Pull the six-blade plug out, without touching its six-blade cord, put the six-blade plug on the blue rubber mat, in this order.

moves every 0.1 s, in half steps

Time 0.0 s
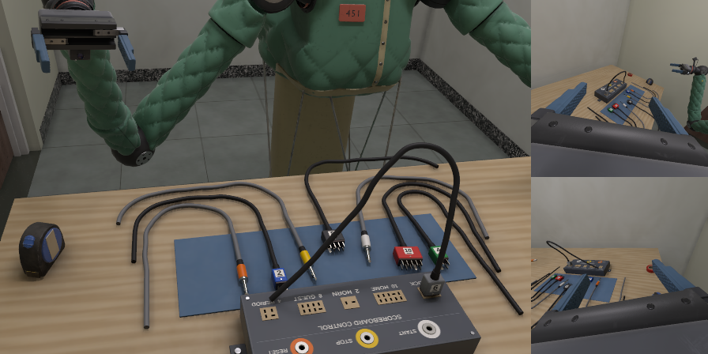C536 R439575419542517411411487456110e420676526 L630554435425516436435501576110e722644529

R502496503500500500497 L502498503
R520502503
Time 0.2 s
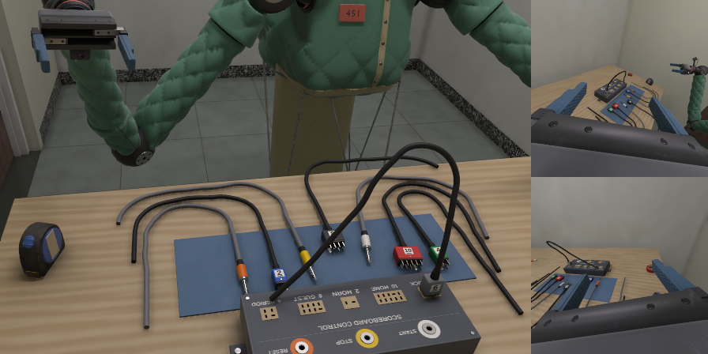C536 R439575419542517411411488456107e420676526 L630554435425516436435501576110e722644529

R547512502503502500493
R573522500504504502500
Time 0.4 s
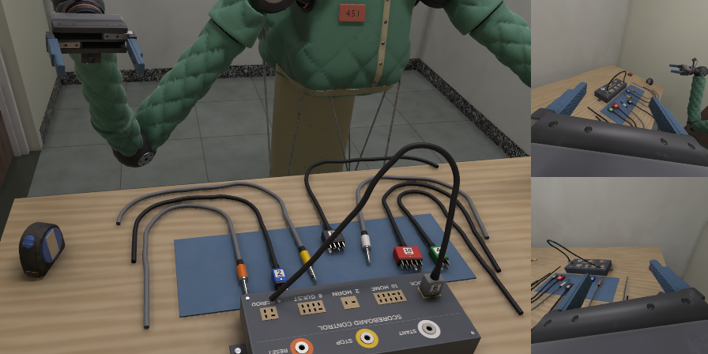C536 R443576419541518411411488456103e421677527 L630554435425516436435501576110e722644530

R590528499507506502495
R597532499508506501500
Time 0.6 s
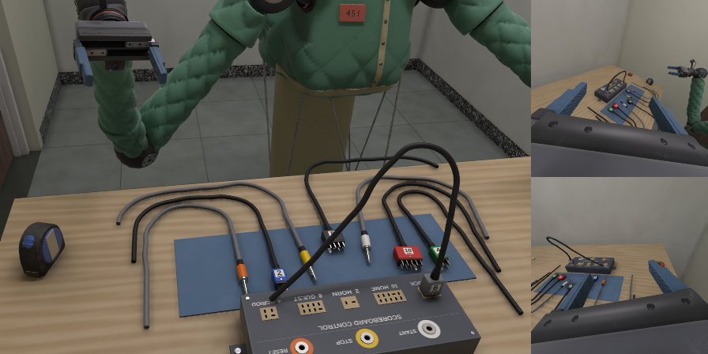C536 R455581419538521410410488459098e422678527 L630554435425516436435501576110e722644530

R602534495510508503495
R598534493510508503500e516504478 L500496503
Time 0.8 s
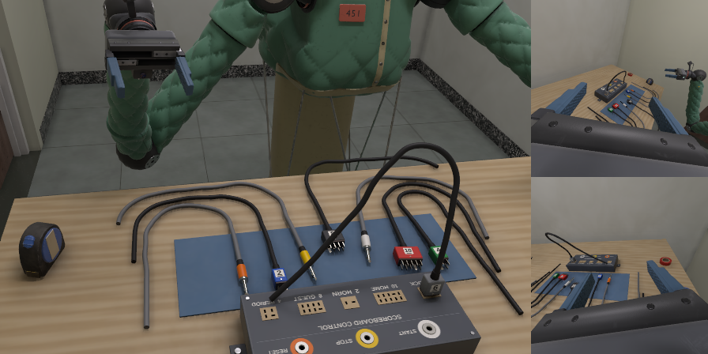C536 R466585418535525410409489461093e423679526 L630554435425516436435501576110e722644529

R601534494511508502495e517502467
R600534492513508500500e517498459
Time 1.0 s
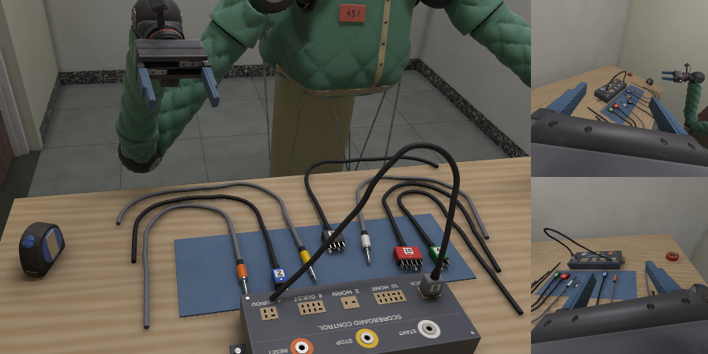C536 R476589417532529410407490464088e425680524 L630554435425516436435501576110e722644529

R600532489512508503494e518494451
R602532485512510503500
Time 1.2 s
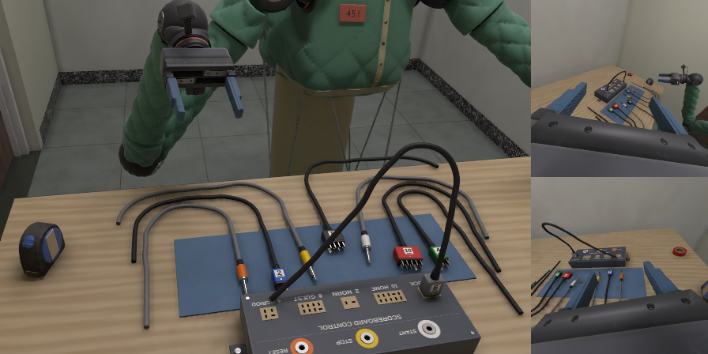C536 R487593415529533410406491466082e427679519 L630554435425516436435501576110e722644529

R601532484513510500494
R598532483513510500500
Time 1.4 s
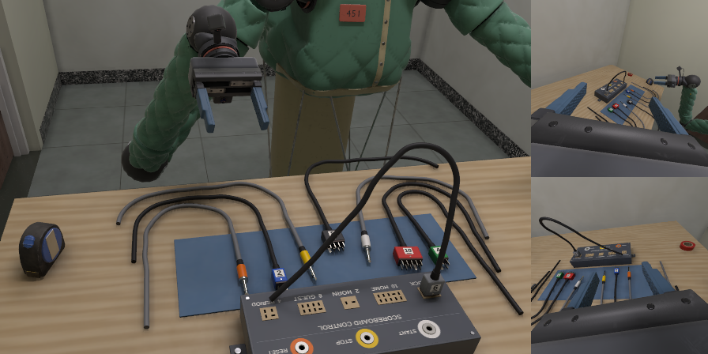C536 R497596413525537411405492470076e430679513 L630554435425516436435501576110e722644529

R598534480513510500494
R597532476513510500500
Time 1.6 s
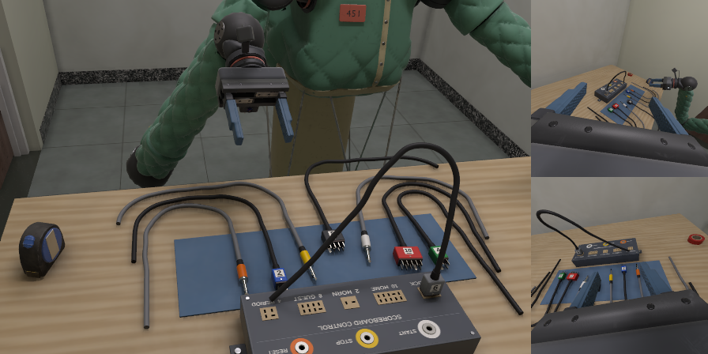C536 R507600410522541412404493473070e435679505 L630554435425516436435501576110e722643529

R596532474512508499493e576508432
R597530472510508500500e584512439
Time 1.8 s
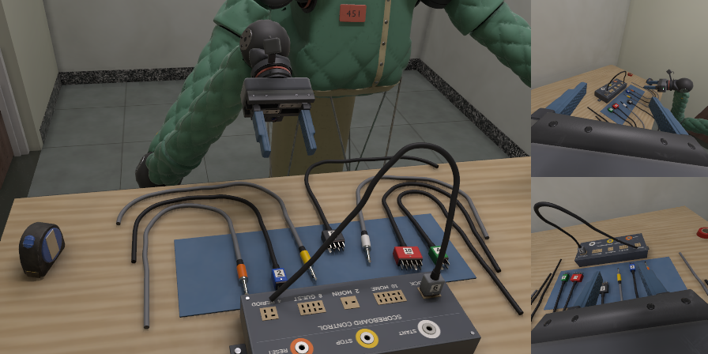C536 R517604407519545413403495476063e442679498 L630554435425516436435501576110e722643529

R599532468509508498492e555492438
R596530464508508497500e496450432
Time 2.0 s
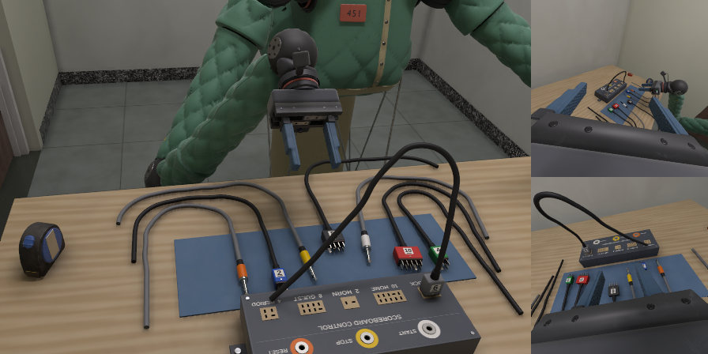C536 R528607403516547413402496479055e449679492 L630554435425516436435501576110e722643529

R594530461506506498500e444404420
R584526459503504498500e427376415
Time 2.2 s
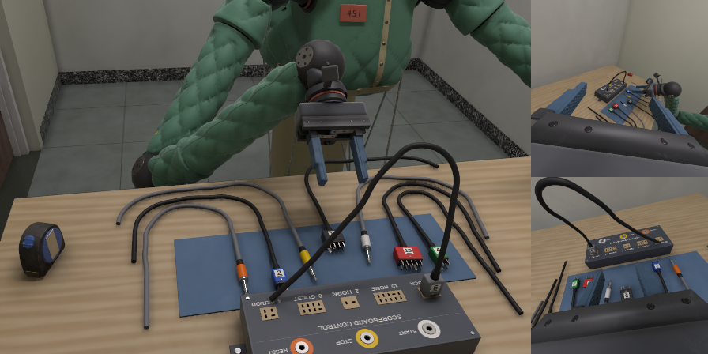C536 R538611399514549414402496482055e444670483 L630554435425516436435501576110e722643529

R577528456502504496500e437372417
R570526457e456378423
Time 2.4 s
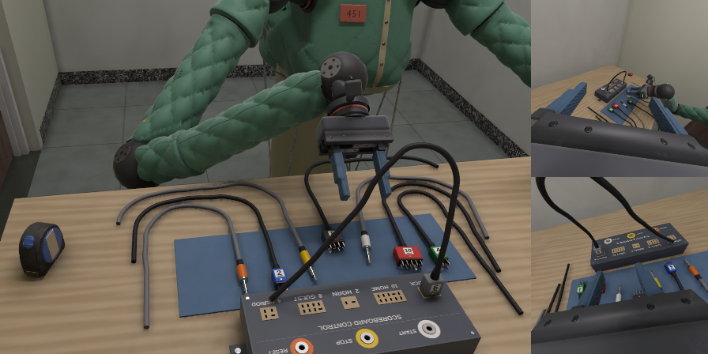C536 R546614394513549414401498484055e438656474 L630554435425516436435501576110e722643529

R563522454499500496497e469384430
R558520454498498494500e479386436 L500498503
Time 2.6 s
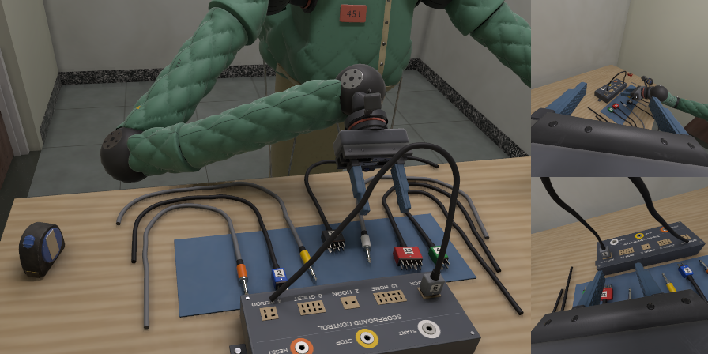C536 R552617389513548413401498484052e435644467 L630554435425516436435501576110e722643529

R547516459496496495500e483394448
R535512466496496498500e484398457
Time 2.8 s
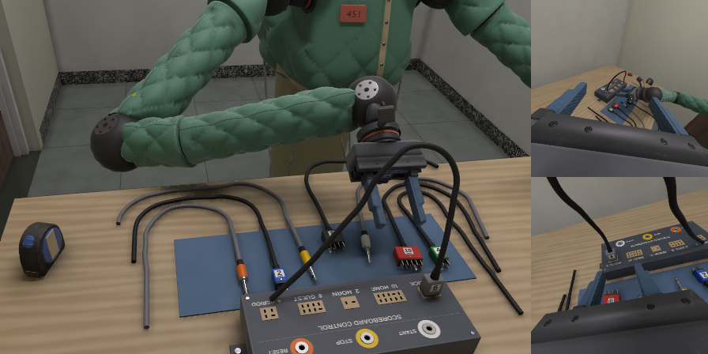C536 R557619385514546412401499484052e433633461 L630554435425516436435501576110e722644529

R527510469496496498500e485398461
R524510472496496498500e489396463
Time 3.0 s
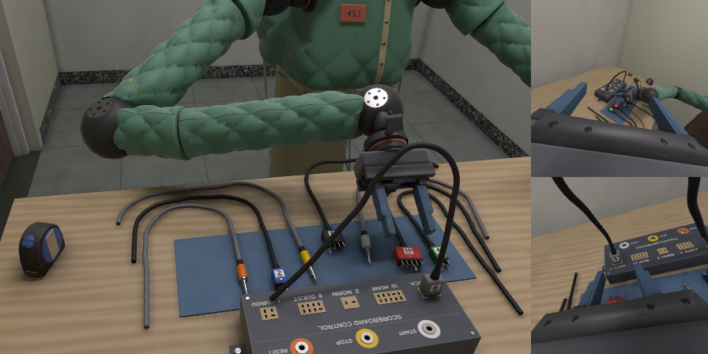C536 R560620382515544412401499483052e431622457 L630554436425516436435501576110e722643529

R517510472496496498500e491400469
R514508472496496498500e495398471
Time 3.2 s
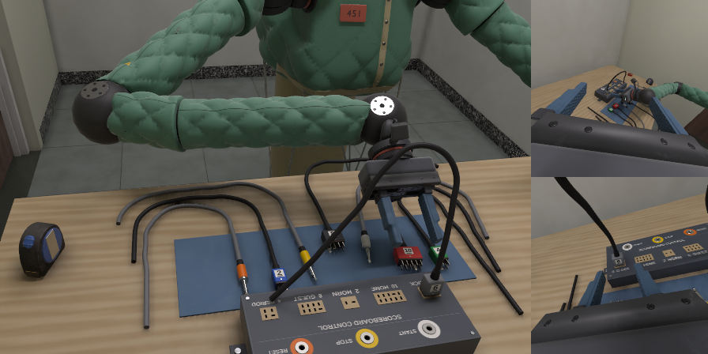C536 R562622378516543411402500482052e430611454 L630554435425516436435501576110e722643529

R506506478e500418477
Re502462489
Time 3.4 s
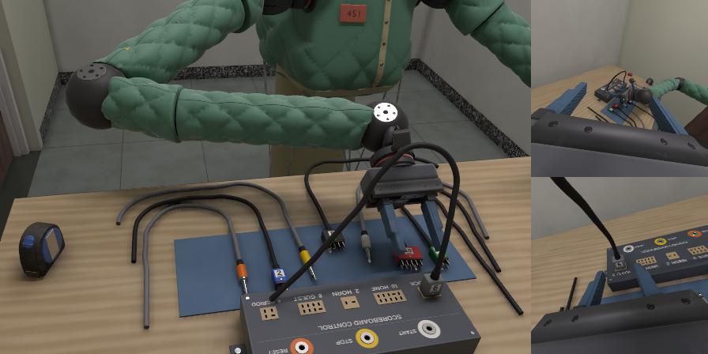C536 R562622376517542411402500481052e430602451 L630554435425516436435501576110e722643529

hold
hold
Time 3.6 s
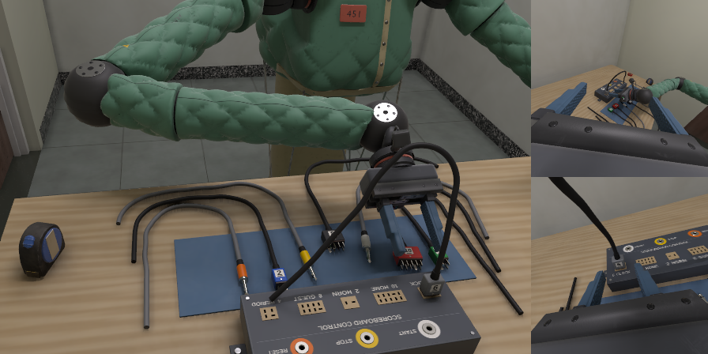C536 R562622376517542411402500481052e429601451 L630554436425516436435501576110e722643529

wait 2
R501496502
R502494503
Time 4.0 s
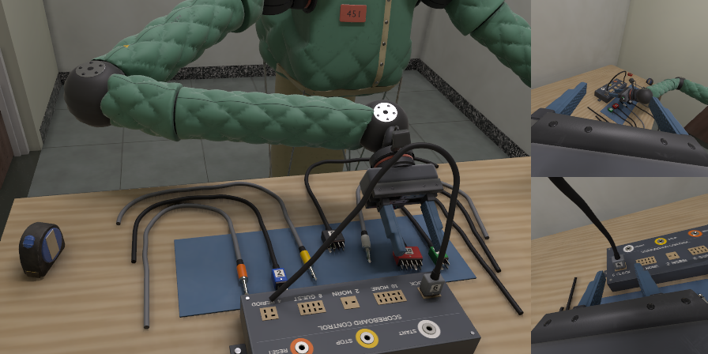C536 R562622376517542411402500481052e429601451 L630554435425516436435501576110e722643529

hold
hold
hold
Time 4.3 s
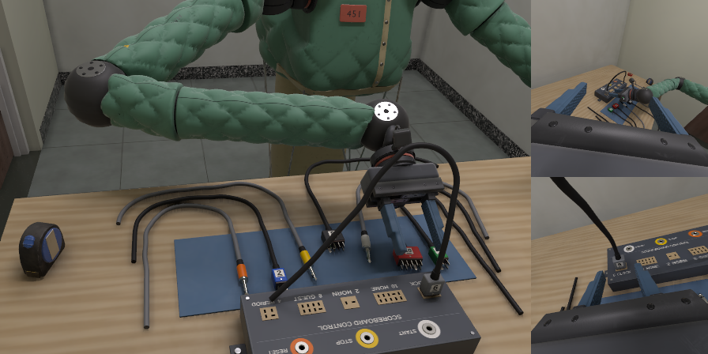C536 R562622377517542411402500481052e430601451 L630554436425516436435501576110e722643529

R503506485500498500497e510494493
R507514467e515484486
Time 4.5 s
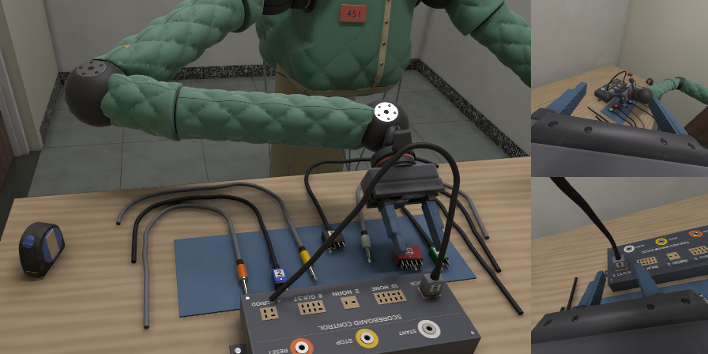C536 R563623375518543411402500480052e430600451 L630554436425516436435501576110e722643529

R510518460e521478481
R511516462500500500495e523476480
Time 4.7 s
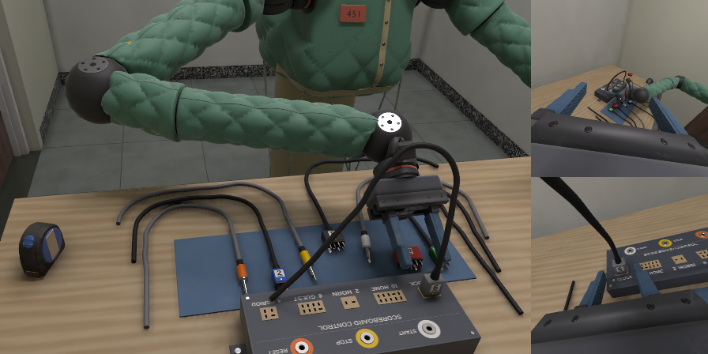C536 R564625371518543411402500480049e431597449 L630555435425516436435501576110e722644529

R509512468e522482483
R505508476e516488488
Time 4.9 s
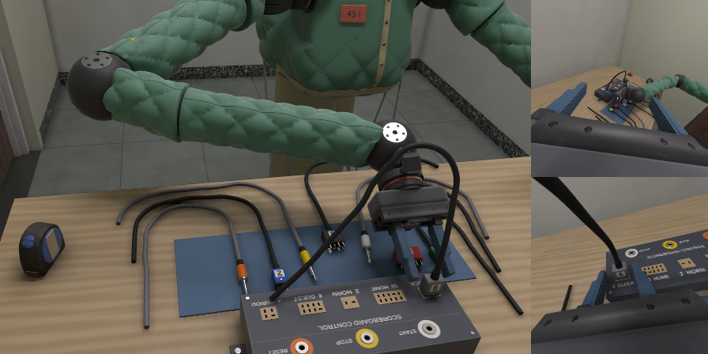C536 R565627367518543411402500480044e433595448 L630554435425516436435501576110e722643529

R502504489e511494492
hold
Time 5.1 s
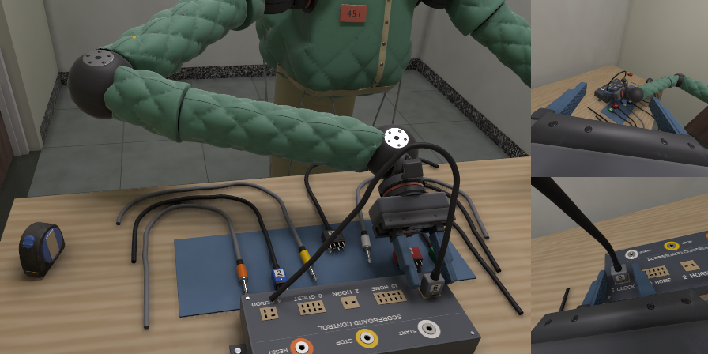C536 R565627365518542411402500480044e434593447 L630554435425516436435501576110e722643529

hold
R500496503500500500460
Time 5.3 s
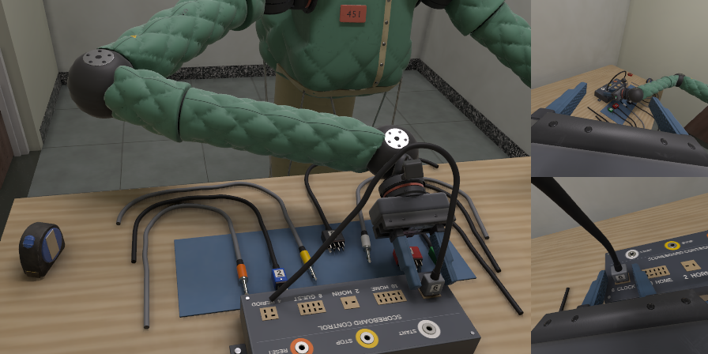C536 R565627365518543411402500480044e434593447 L630554436425516436435501576110e722643529

R500498503500500500460
R500498503499500498460
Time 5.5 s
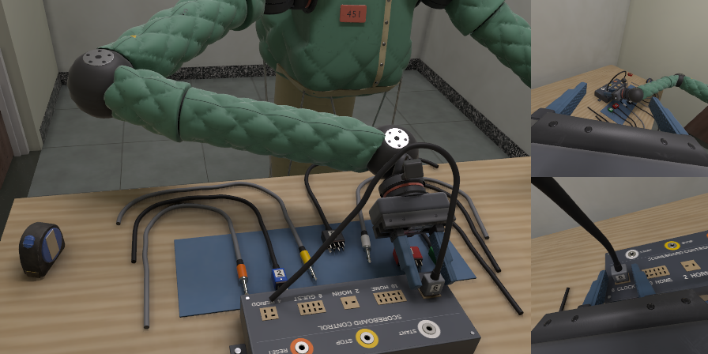C536 R565628365518543411402500480032e434593447 L630554436425516436435501576110e722643529

R500496500499500498468
R501496502
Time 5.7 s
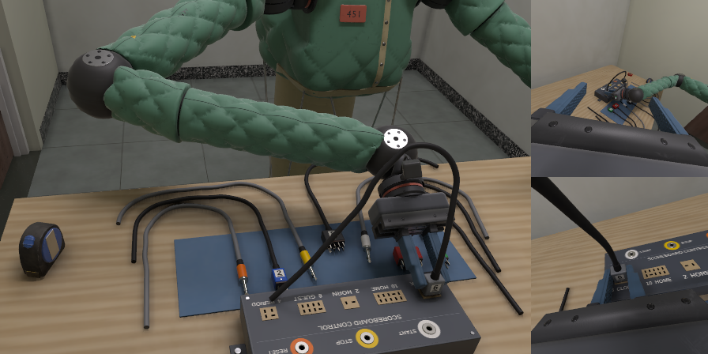C536 R565628365518542411402500480024e434594447 L630554436425516436435501576110e722643529

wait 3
R501494502
R501490502
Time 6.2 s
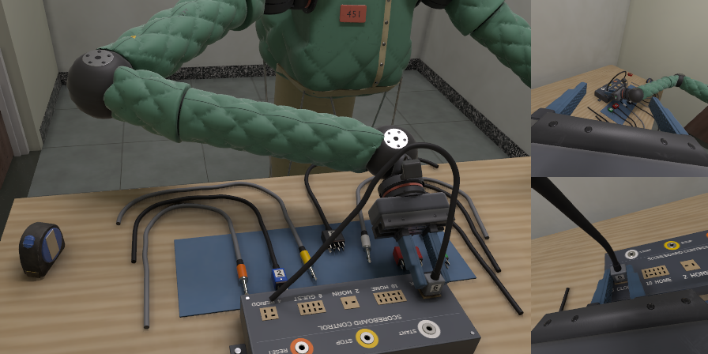C536 R565628365518542411402500480024e434594447 L630554435425516436435501576110e722643529

R501484502
R501478502
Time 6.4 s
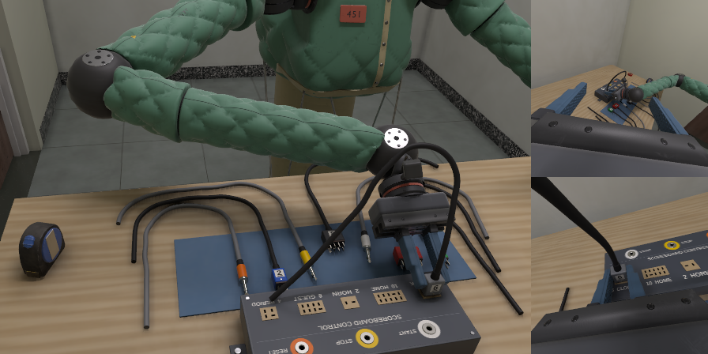C536 R565628365518543412402500480024e434593447 L630555435425516436435501576110e722643529

R501468502
R502460503
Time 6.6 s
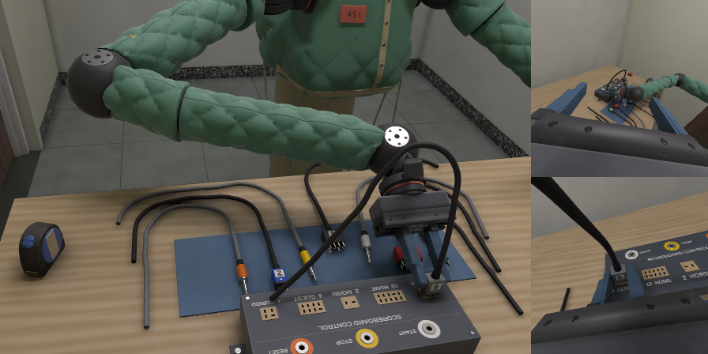C536 R565626365518544412402500480024e433593447 L630555435425516436435501576110e722643529

R502454509
R498466511
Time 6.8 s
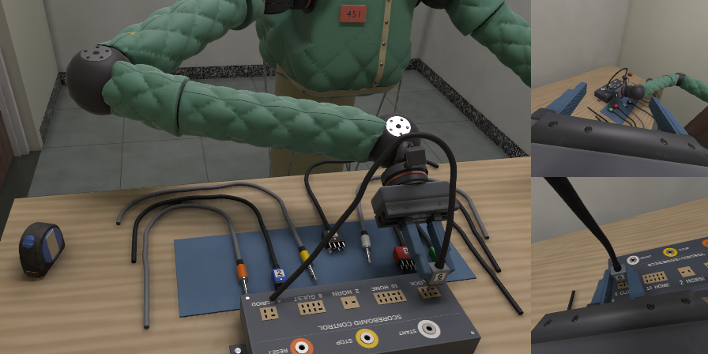C536 R565621366518542411402500480024e433591447 L630554436425516436435501576110e722643529

R498480507
R498490504e505496496
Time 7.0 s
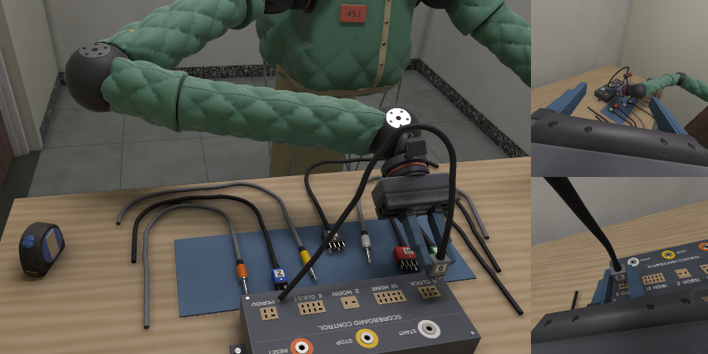C536 R565619367518542411402500480024e433591447 L630554436425516436435501576110e722643529

Re506494495
R498496501
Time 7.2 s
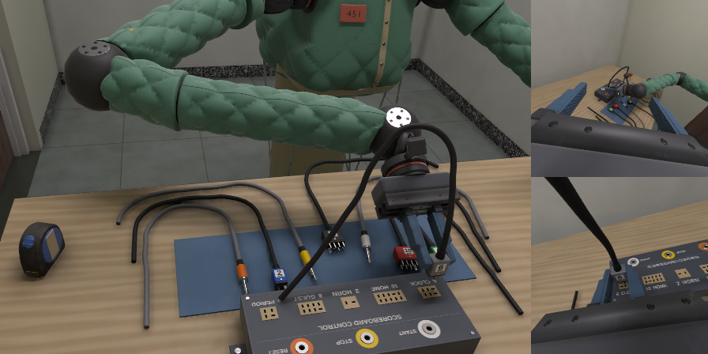C536 R565619367518542411402500480024e433590447 L630554435425516436435501576110e722643529

hold
hold
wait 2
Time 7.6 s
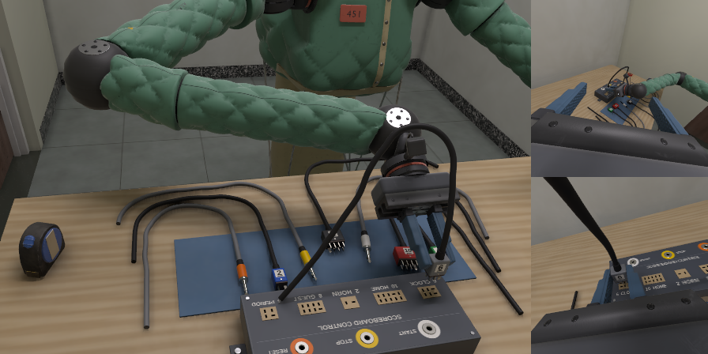C536 R565619367518542411402500480024e433589447 L630554435425516436435501576110e722643529

R498474507504502489500
R494450509509504476500
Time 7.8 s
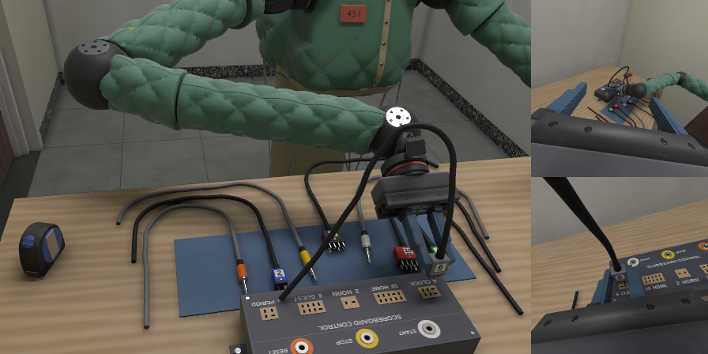C536 R565618367519543412402503481024e432589448 L630554435425516436435501576110e722643529

R488430511513506465500
R483422513516506458500e473494518
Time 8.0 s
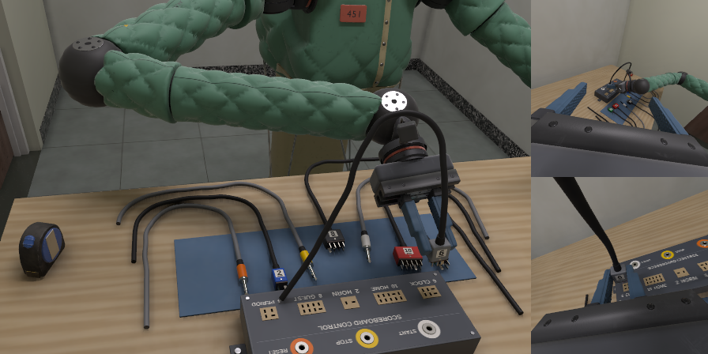C536 R563611368522544413403516483024e430589449 L630554436425516436435501576110e722643529

R475420514518508454500e469490521
R467424513519508453500e467490525
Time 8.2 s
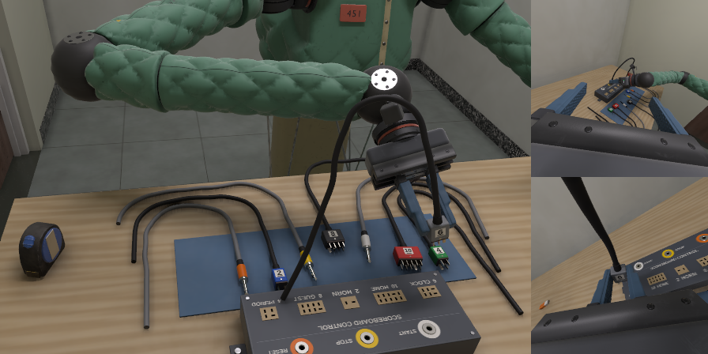C536 R561603369527545415406533487024e426587452 L630554436425516436435501576110e722643530

R463430514522508453500e462492529
R457436513522510456500e459494532
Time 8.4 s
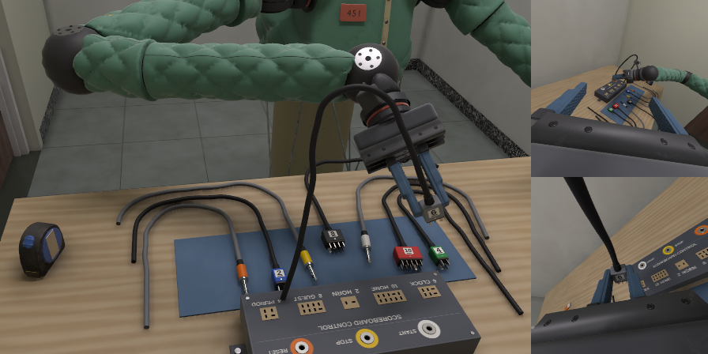C536 R558597370531546417411545492024e421586455 L630554436425516436435501576110e722643530

R450442513524510456500e457494536
R447448513528510458500e461494535
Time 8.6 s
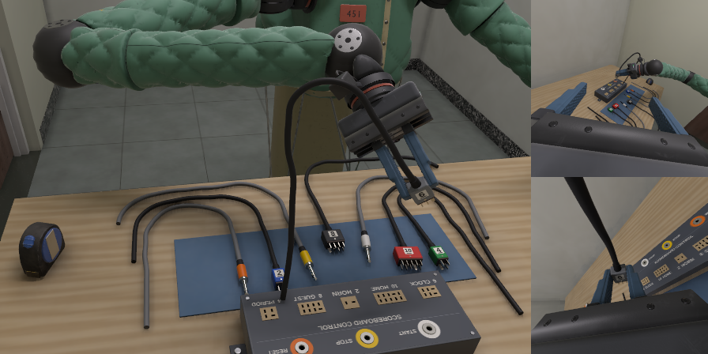C536 R553591371536548420420560500024e416585460 L630554436425516436435501576110e722644529

R443454511530510460500e462494536
R440462510530512460500e462494539
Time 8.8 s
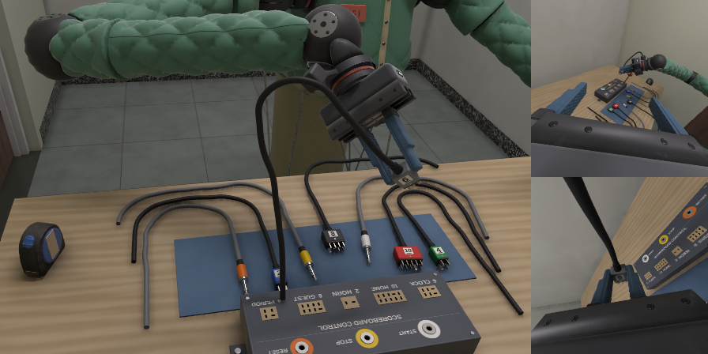C536 R546585372542551425433573512024e411584464 L630554435425516436435501576110e722643530

R436470511531514461500 Le495506496
R434476513533514465500
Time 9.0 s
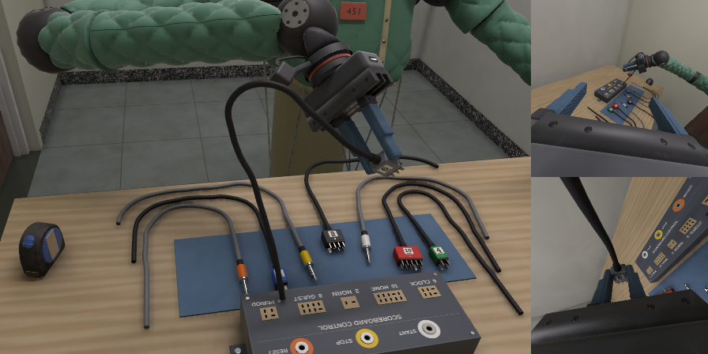C536 R539582373546553428445580524024e405583470 L630554436425516436435501576110e722643530

R431484512536514468500e463492541
R430486511536514468500
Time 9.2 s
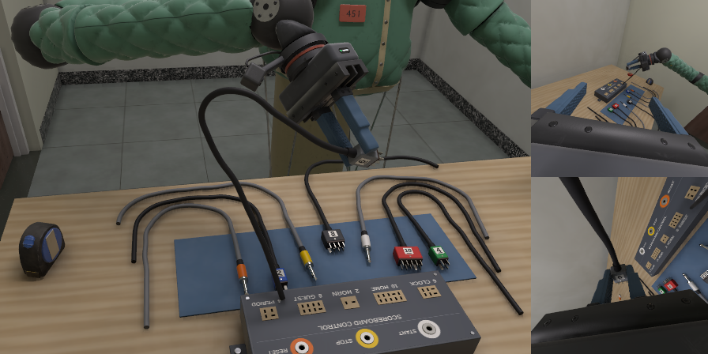C536 R532581374549556433456582537024e401583475 L630554435425516436435501576110e722644529

R427494510537516469500
R427502510539516472500
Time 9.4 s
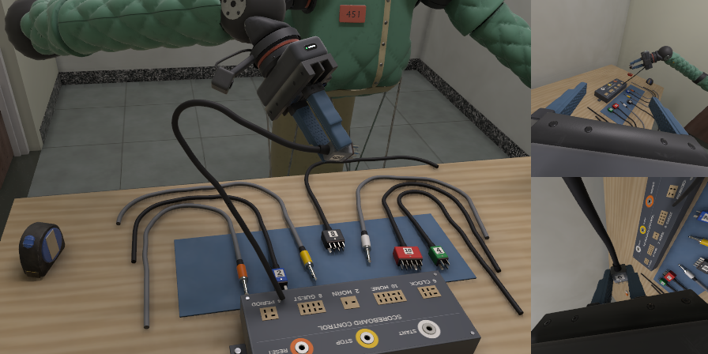C536 R524580375552559438468581550024e397582480 L630554435425516436435501576110e722644529

R429510509542518476500
R429518509543520477500
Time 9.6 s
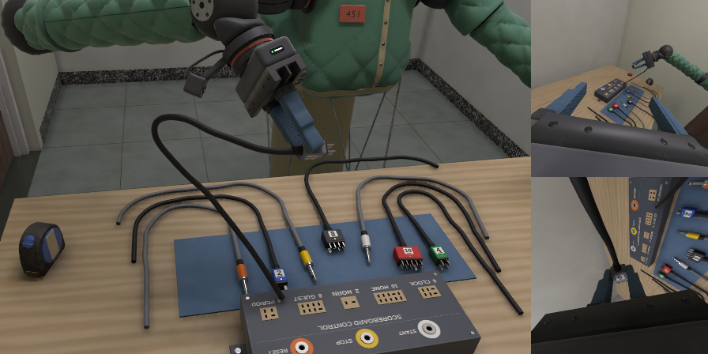C536 R516581376554563443479575563024e393581485 L630554436425516436435501576110e722644529

R432528509543522480500
R432534509544522482500
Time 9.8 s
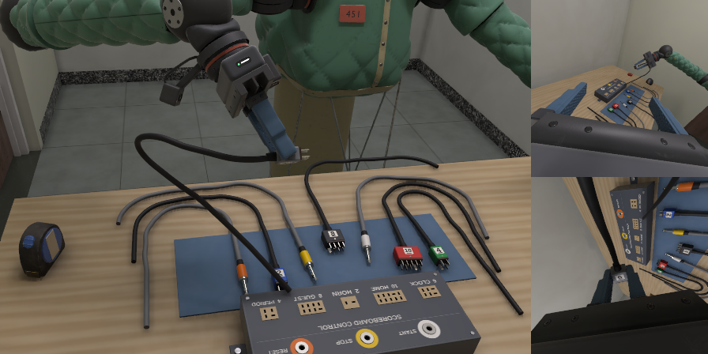C536 R509585377554567449490565575024e391581489 L630554435425516436435501576110e722644529

R437540510545522486500
R439548509544524489500
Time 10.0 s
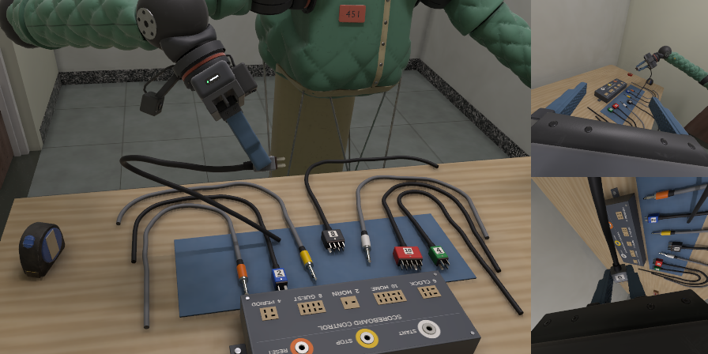C536 R502589377555571456500552585024e389581492 L630554435425516436435501576110e722644529

R443558508544528494500
R448564507543528497500
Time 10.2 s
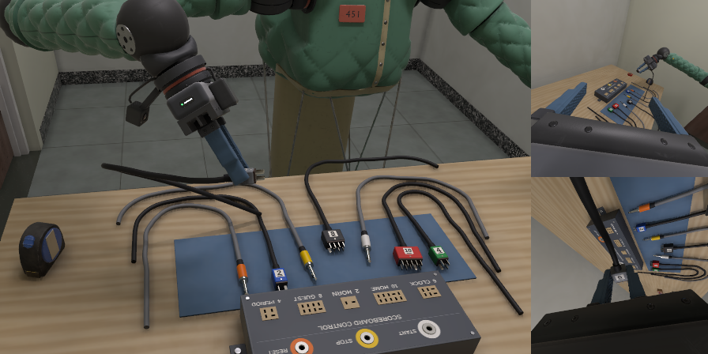C536 R496595378553576462510538592024e388581493 L630554435425516436435501576110e722644529

R452574506543530500500e502504496
R458582507541530504500
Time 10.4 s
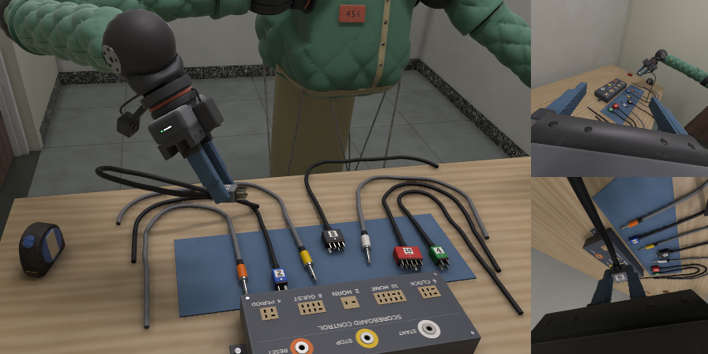C536 R491603378550581470520523595024e387582494 L630554435425516436435501576110e722644529

R466586505539530508500
R474592505536530511500
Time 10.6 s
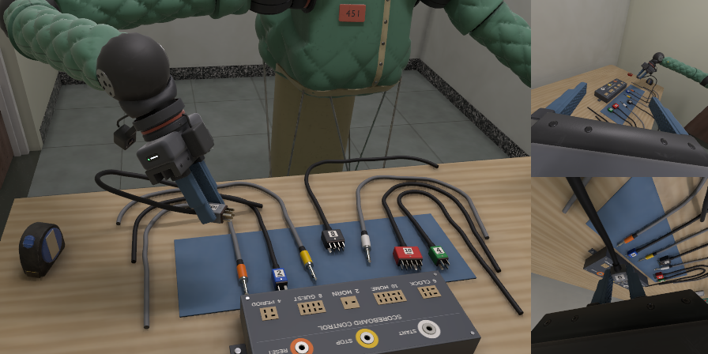C536 R487613379545586476530510595024e388582493 L630554436425516436435501576110e722644530

R481588505524524509500
R488580504515514506500
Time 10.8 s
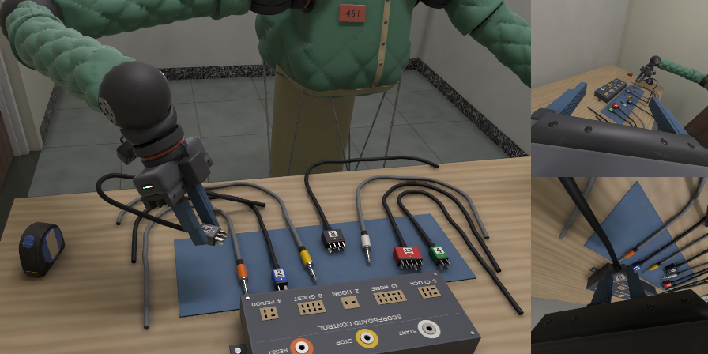C536 R485622379540590481539502592025e389584492 L630554435425516436435501576110e722644529

R494572505
R497556502
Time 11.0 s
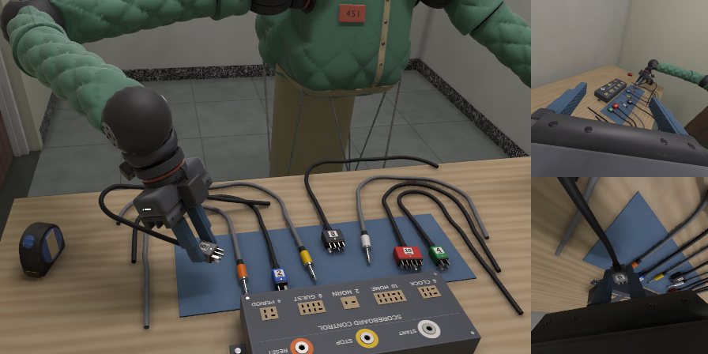C536 R484629379539591483541499591025e389586492 L630554435425516436435501576110e722644530

R500542503
R502532503
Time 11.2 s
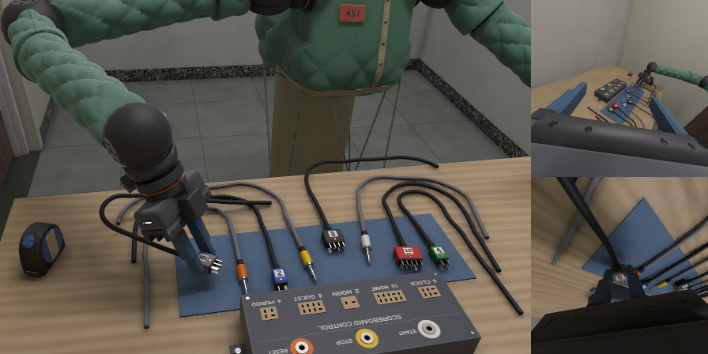C536 R483636379539591483541500591025e389587492 L630554435425516436435501576110e722644530

R502522503
R501516502
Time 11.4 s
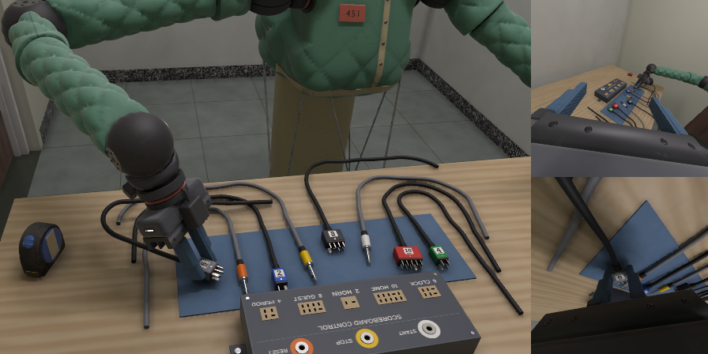C536 R484639379539591483541500591025e389587492 L630554435425516436435501576110e722644530

R501508502
R501504502
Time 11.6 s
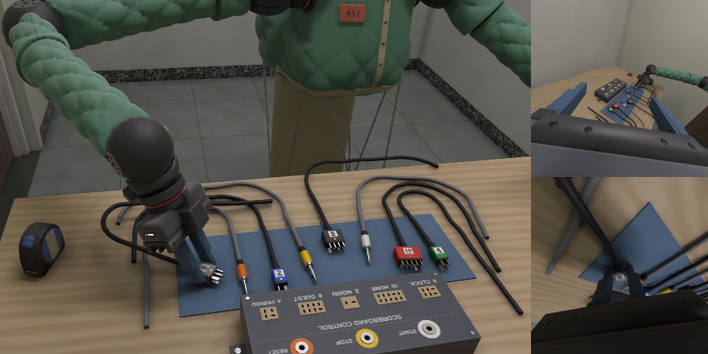C536 R484640379539591483541500591025e389588492 L630554435425516436435501576110e722644530

R501500502
hold
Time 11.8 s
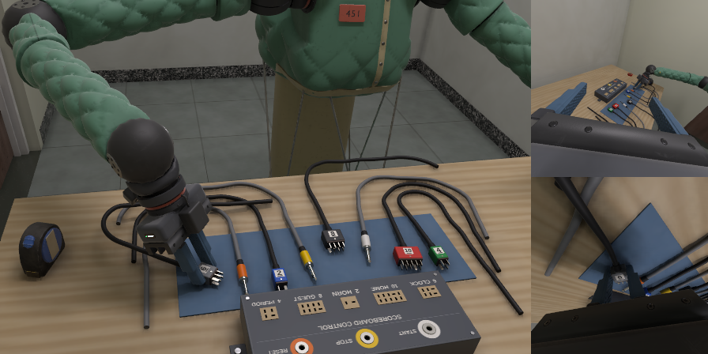C536 R484641379539591483541500591025e389588492 L630554435425516436435501576110e722644530

hold
hold
R500496503500500500519
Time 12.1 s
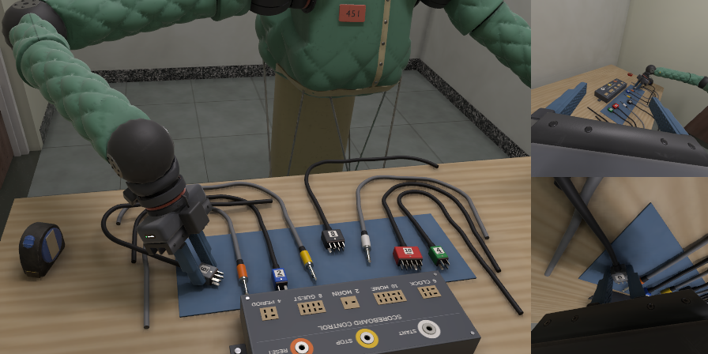C536 R484641379539591483541500591025e389588492 L630554435425516436435501576110e722644530

hold
hold
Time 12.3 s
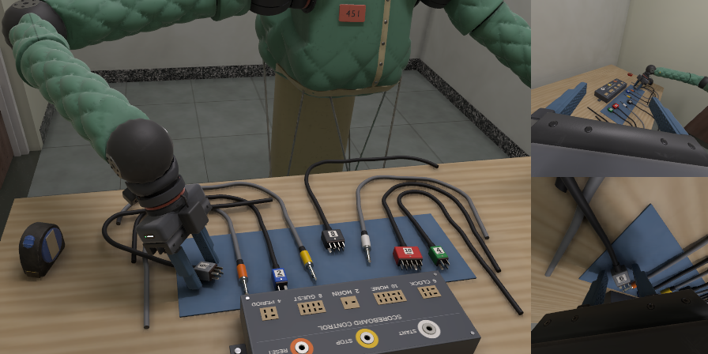C536 R483641379539590483541500591044e389588492 L630554435425516436435501576110e722644530

R502496503
R502488503
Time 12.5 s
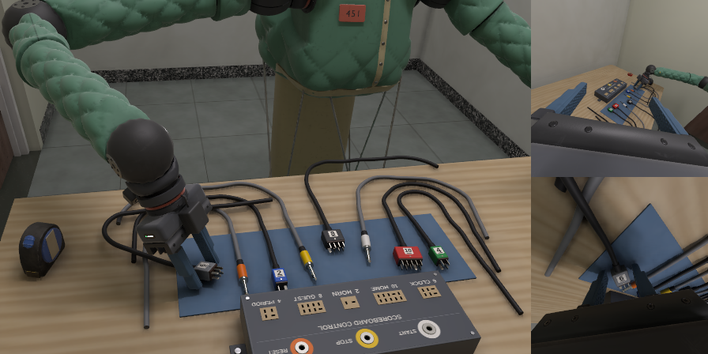C536 R484641379539591483541500591044e389588492 L630554435425516436435501576110e722644530

R502474503
R503454508498500501517
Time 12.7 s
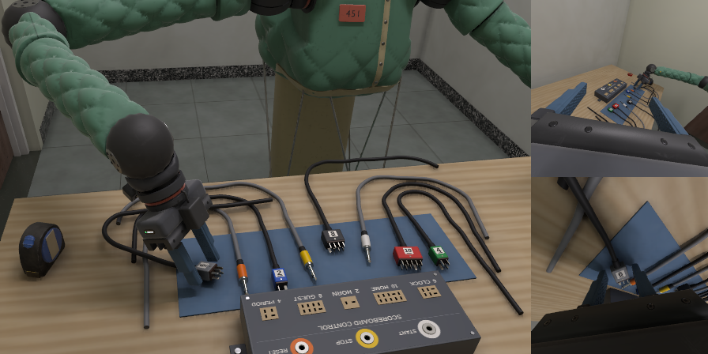C536 R484638379539591483541500591044e389588492 L630554435425516436435501576110e722644530

R504436515
R503424523500500500540e497482502
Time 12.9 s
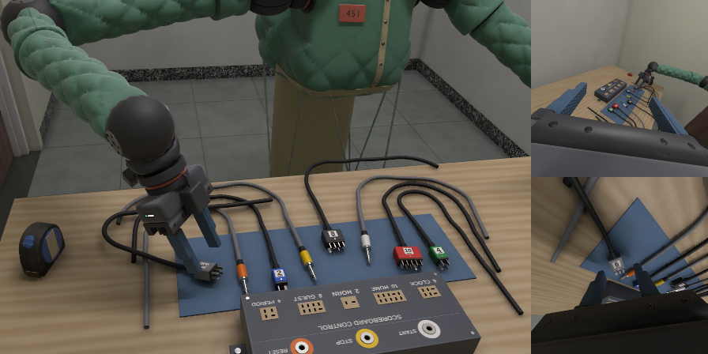C536 R484631381539591482541500591060e388586493 L630554435425516436435501576110e722644530

R505420534
R506424541500500500529
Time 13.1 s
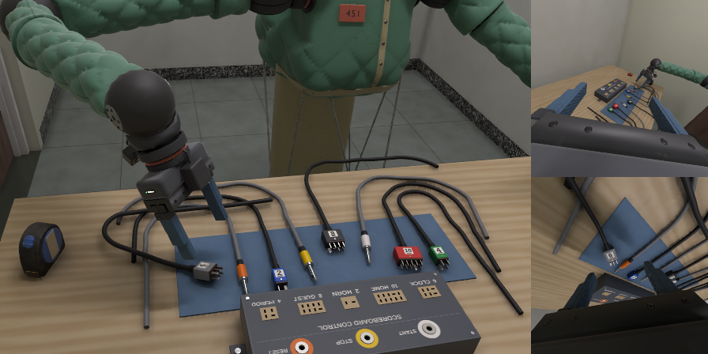C536 R484623385539591483541500591094e387584495 L630554435425516436435501576110e722644530

R507432542
R506446538500500500510
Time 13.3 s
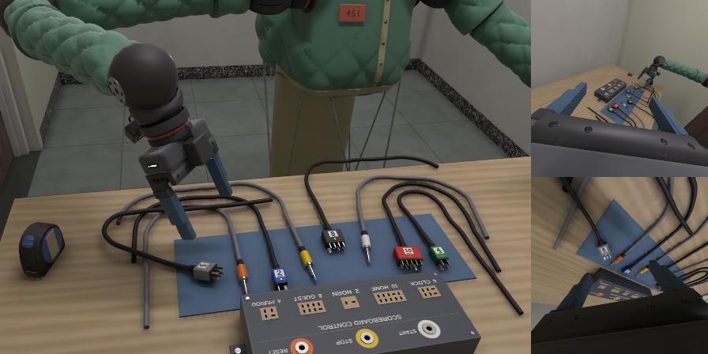C536 R485617389539591482541500591109e386582497 L630554436425516436435501576110e722644530

R505456534
R504468525
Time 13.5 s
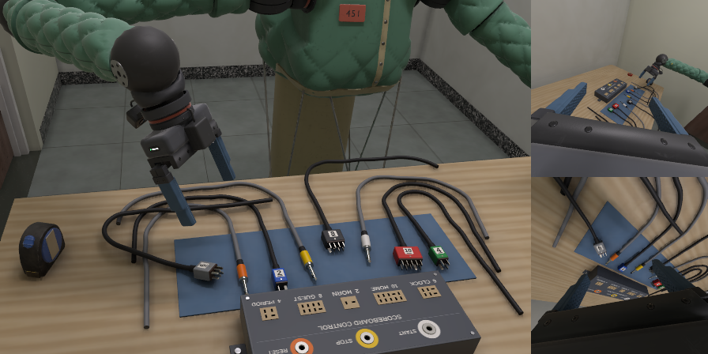C536 R485613392539591482541500591110e385581499 L630554435425516436435501576110e722644530

R504484515
hold
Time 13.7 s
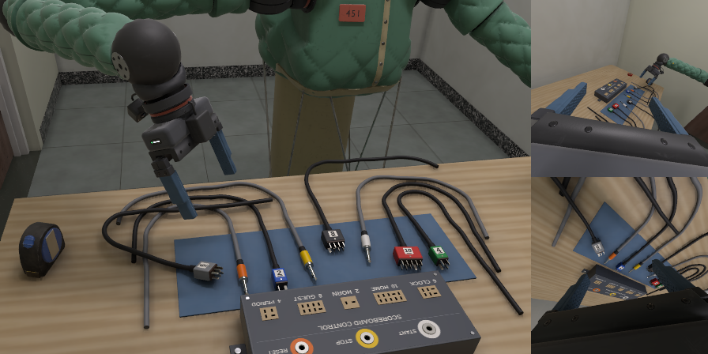C536 R486612393539591482541500591110e385580499 L630554435425516436435501576110e722644529

hold
hold
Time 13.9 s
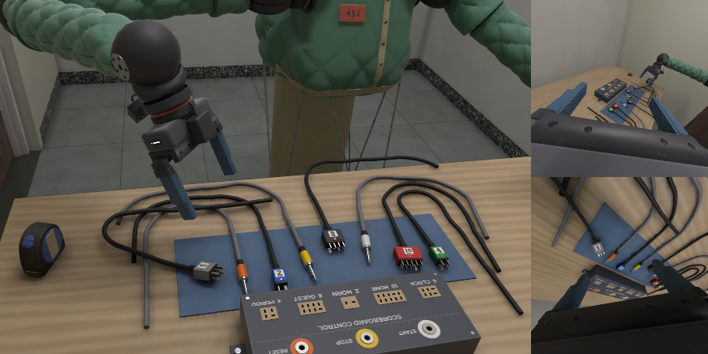C536 R485612393539591482541500591110e385580499 L630554435425516436435501576110e722644529

hold
hold
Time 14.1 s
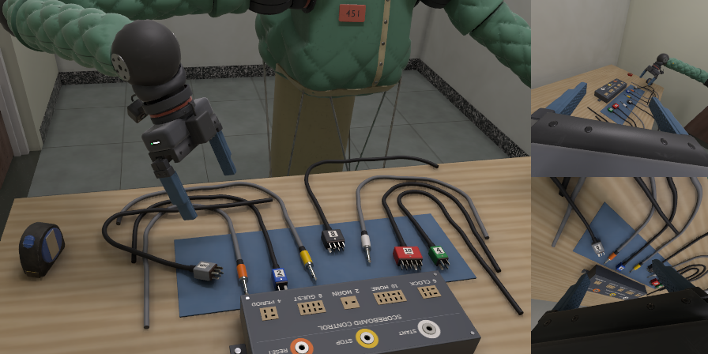C536 R485612393539591482541500591110e385580499 L630554435425516436435501576110e722644529

hold
hold
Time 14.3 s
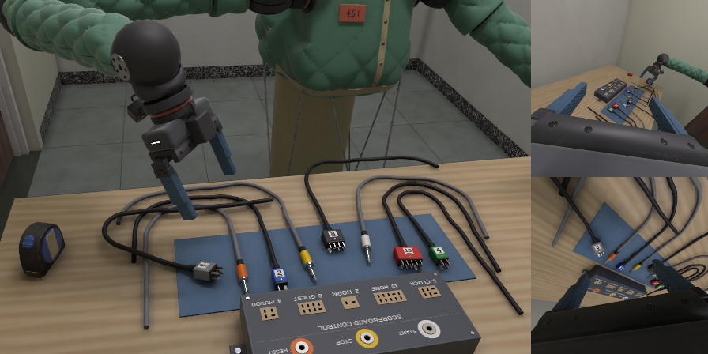C536 R485612393539591482541500591110e385580499 L630554435425516436435501576110e722644529

hold
hold
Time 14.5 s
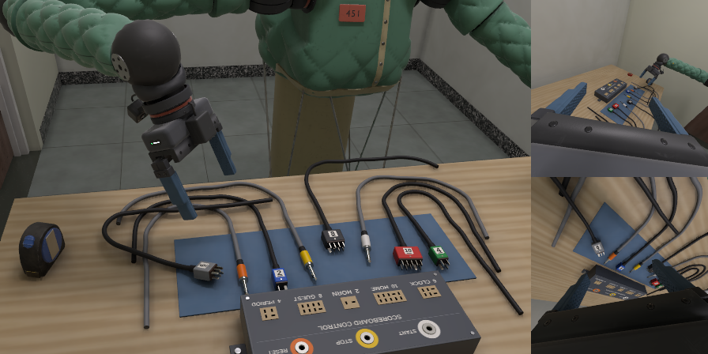C536 R485612393539591482541500591110e385580499 L630554435425516436435501576110e722644529

done
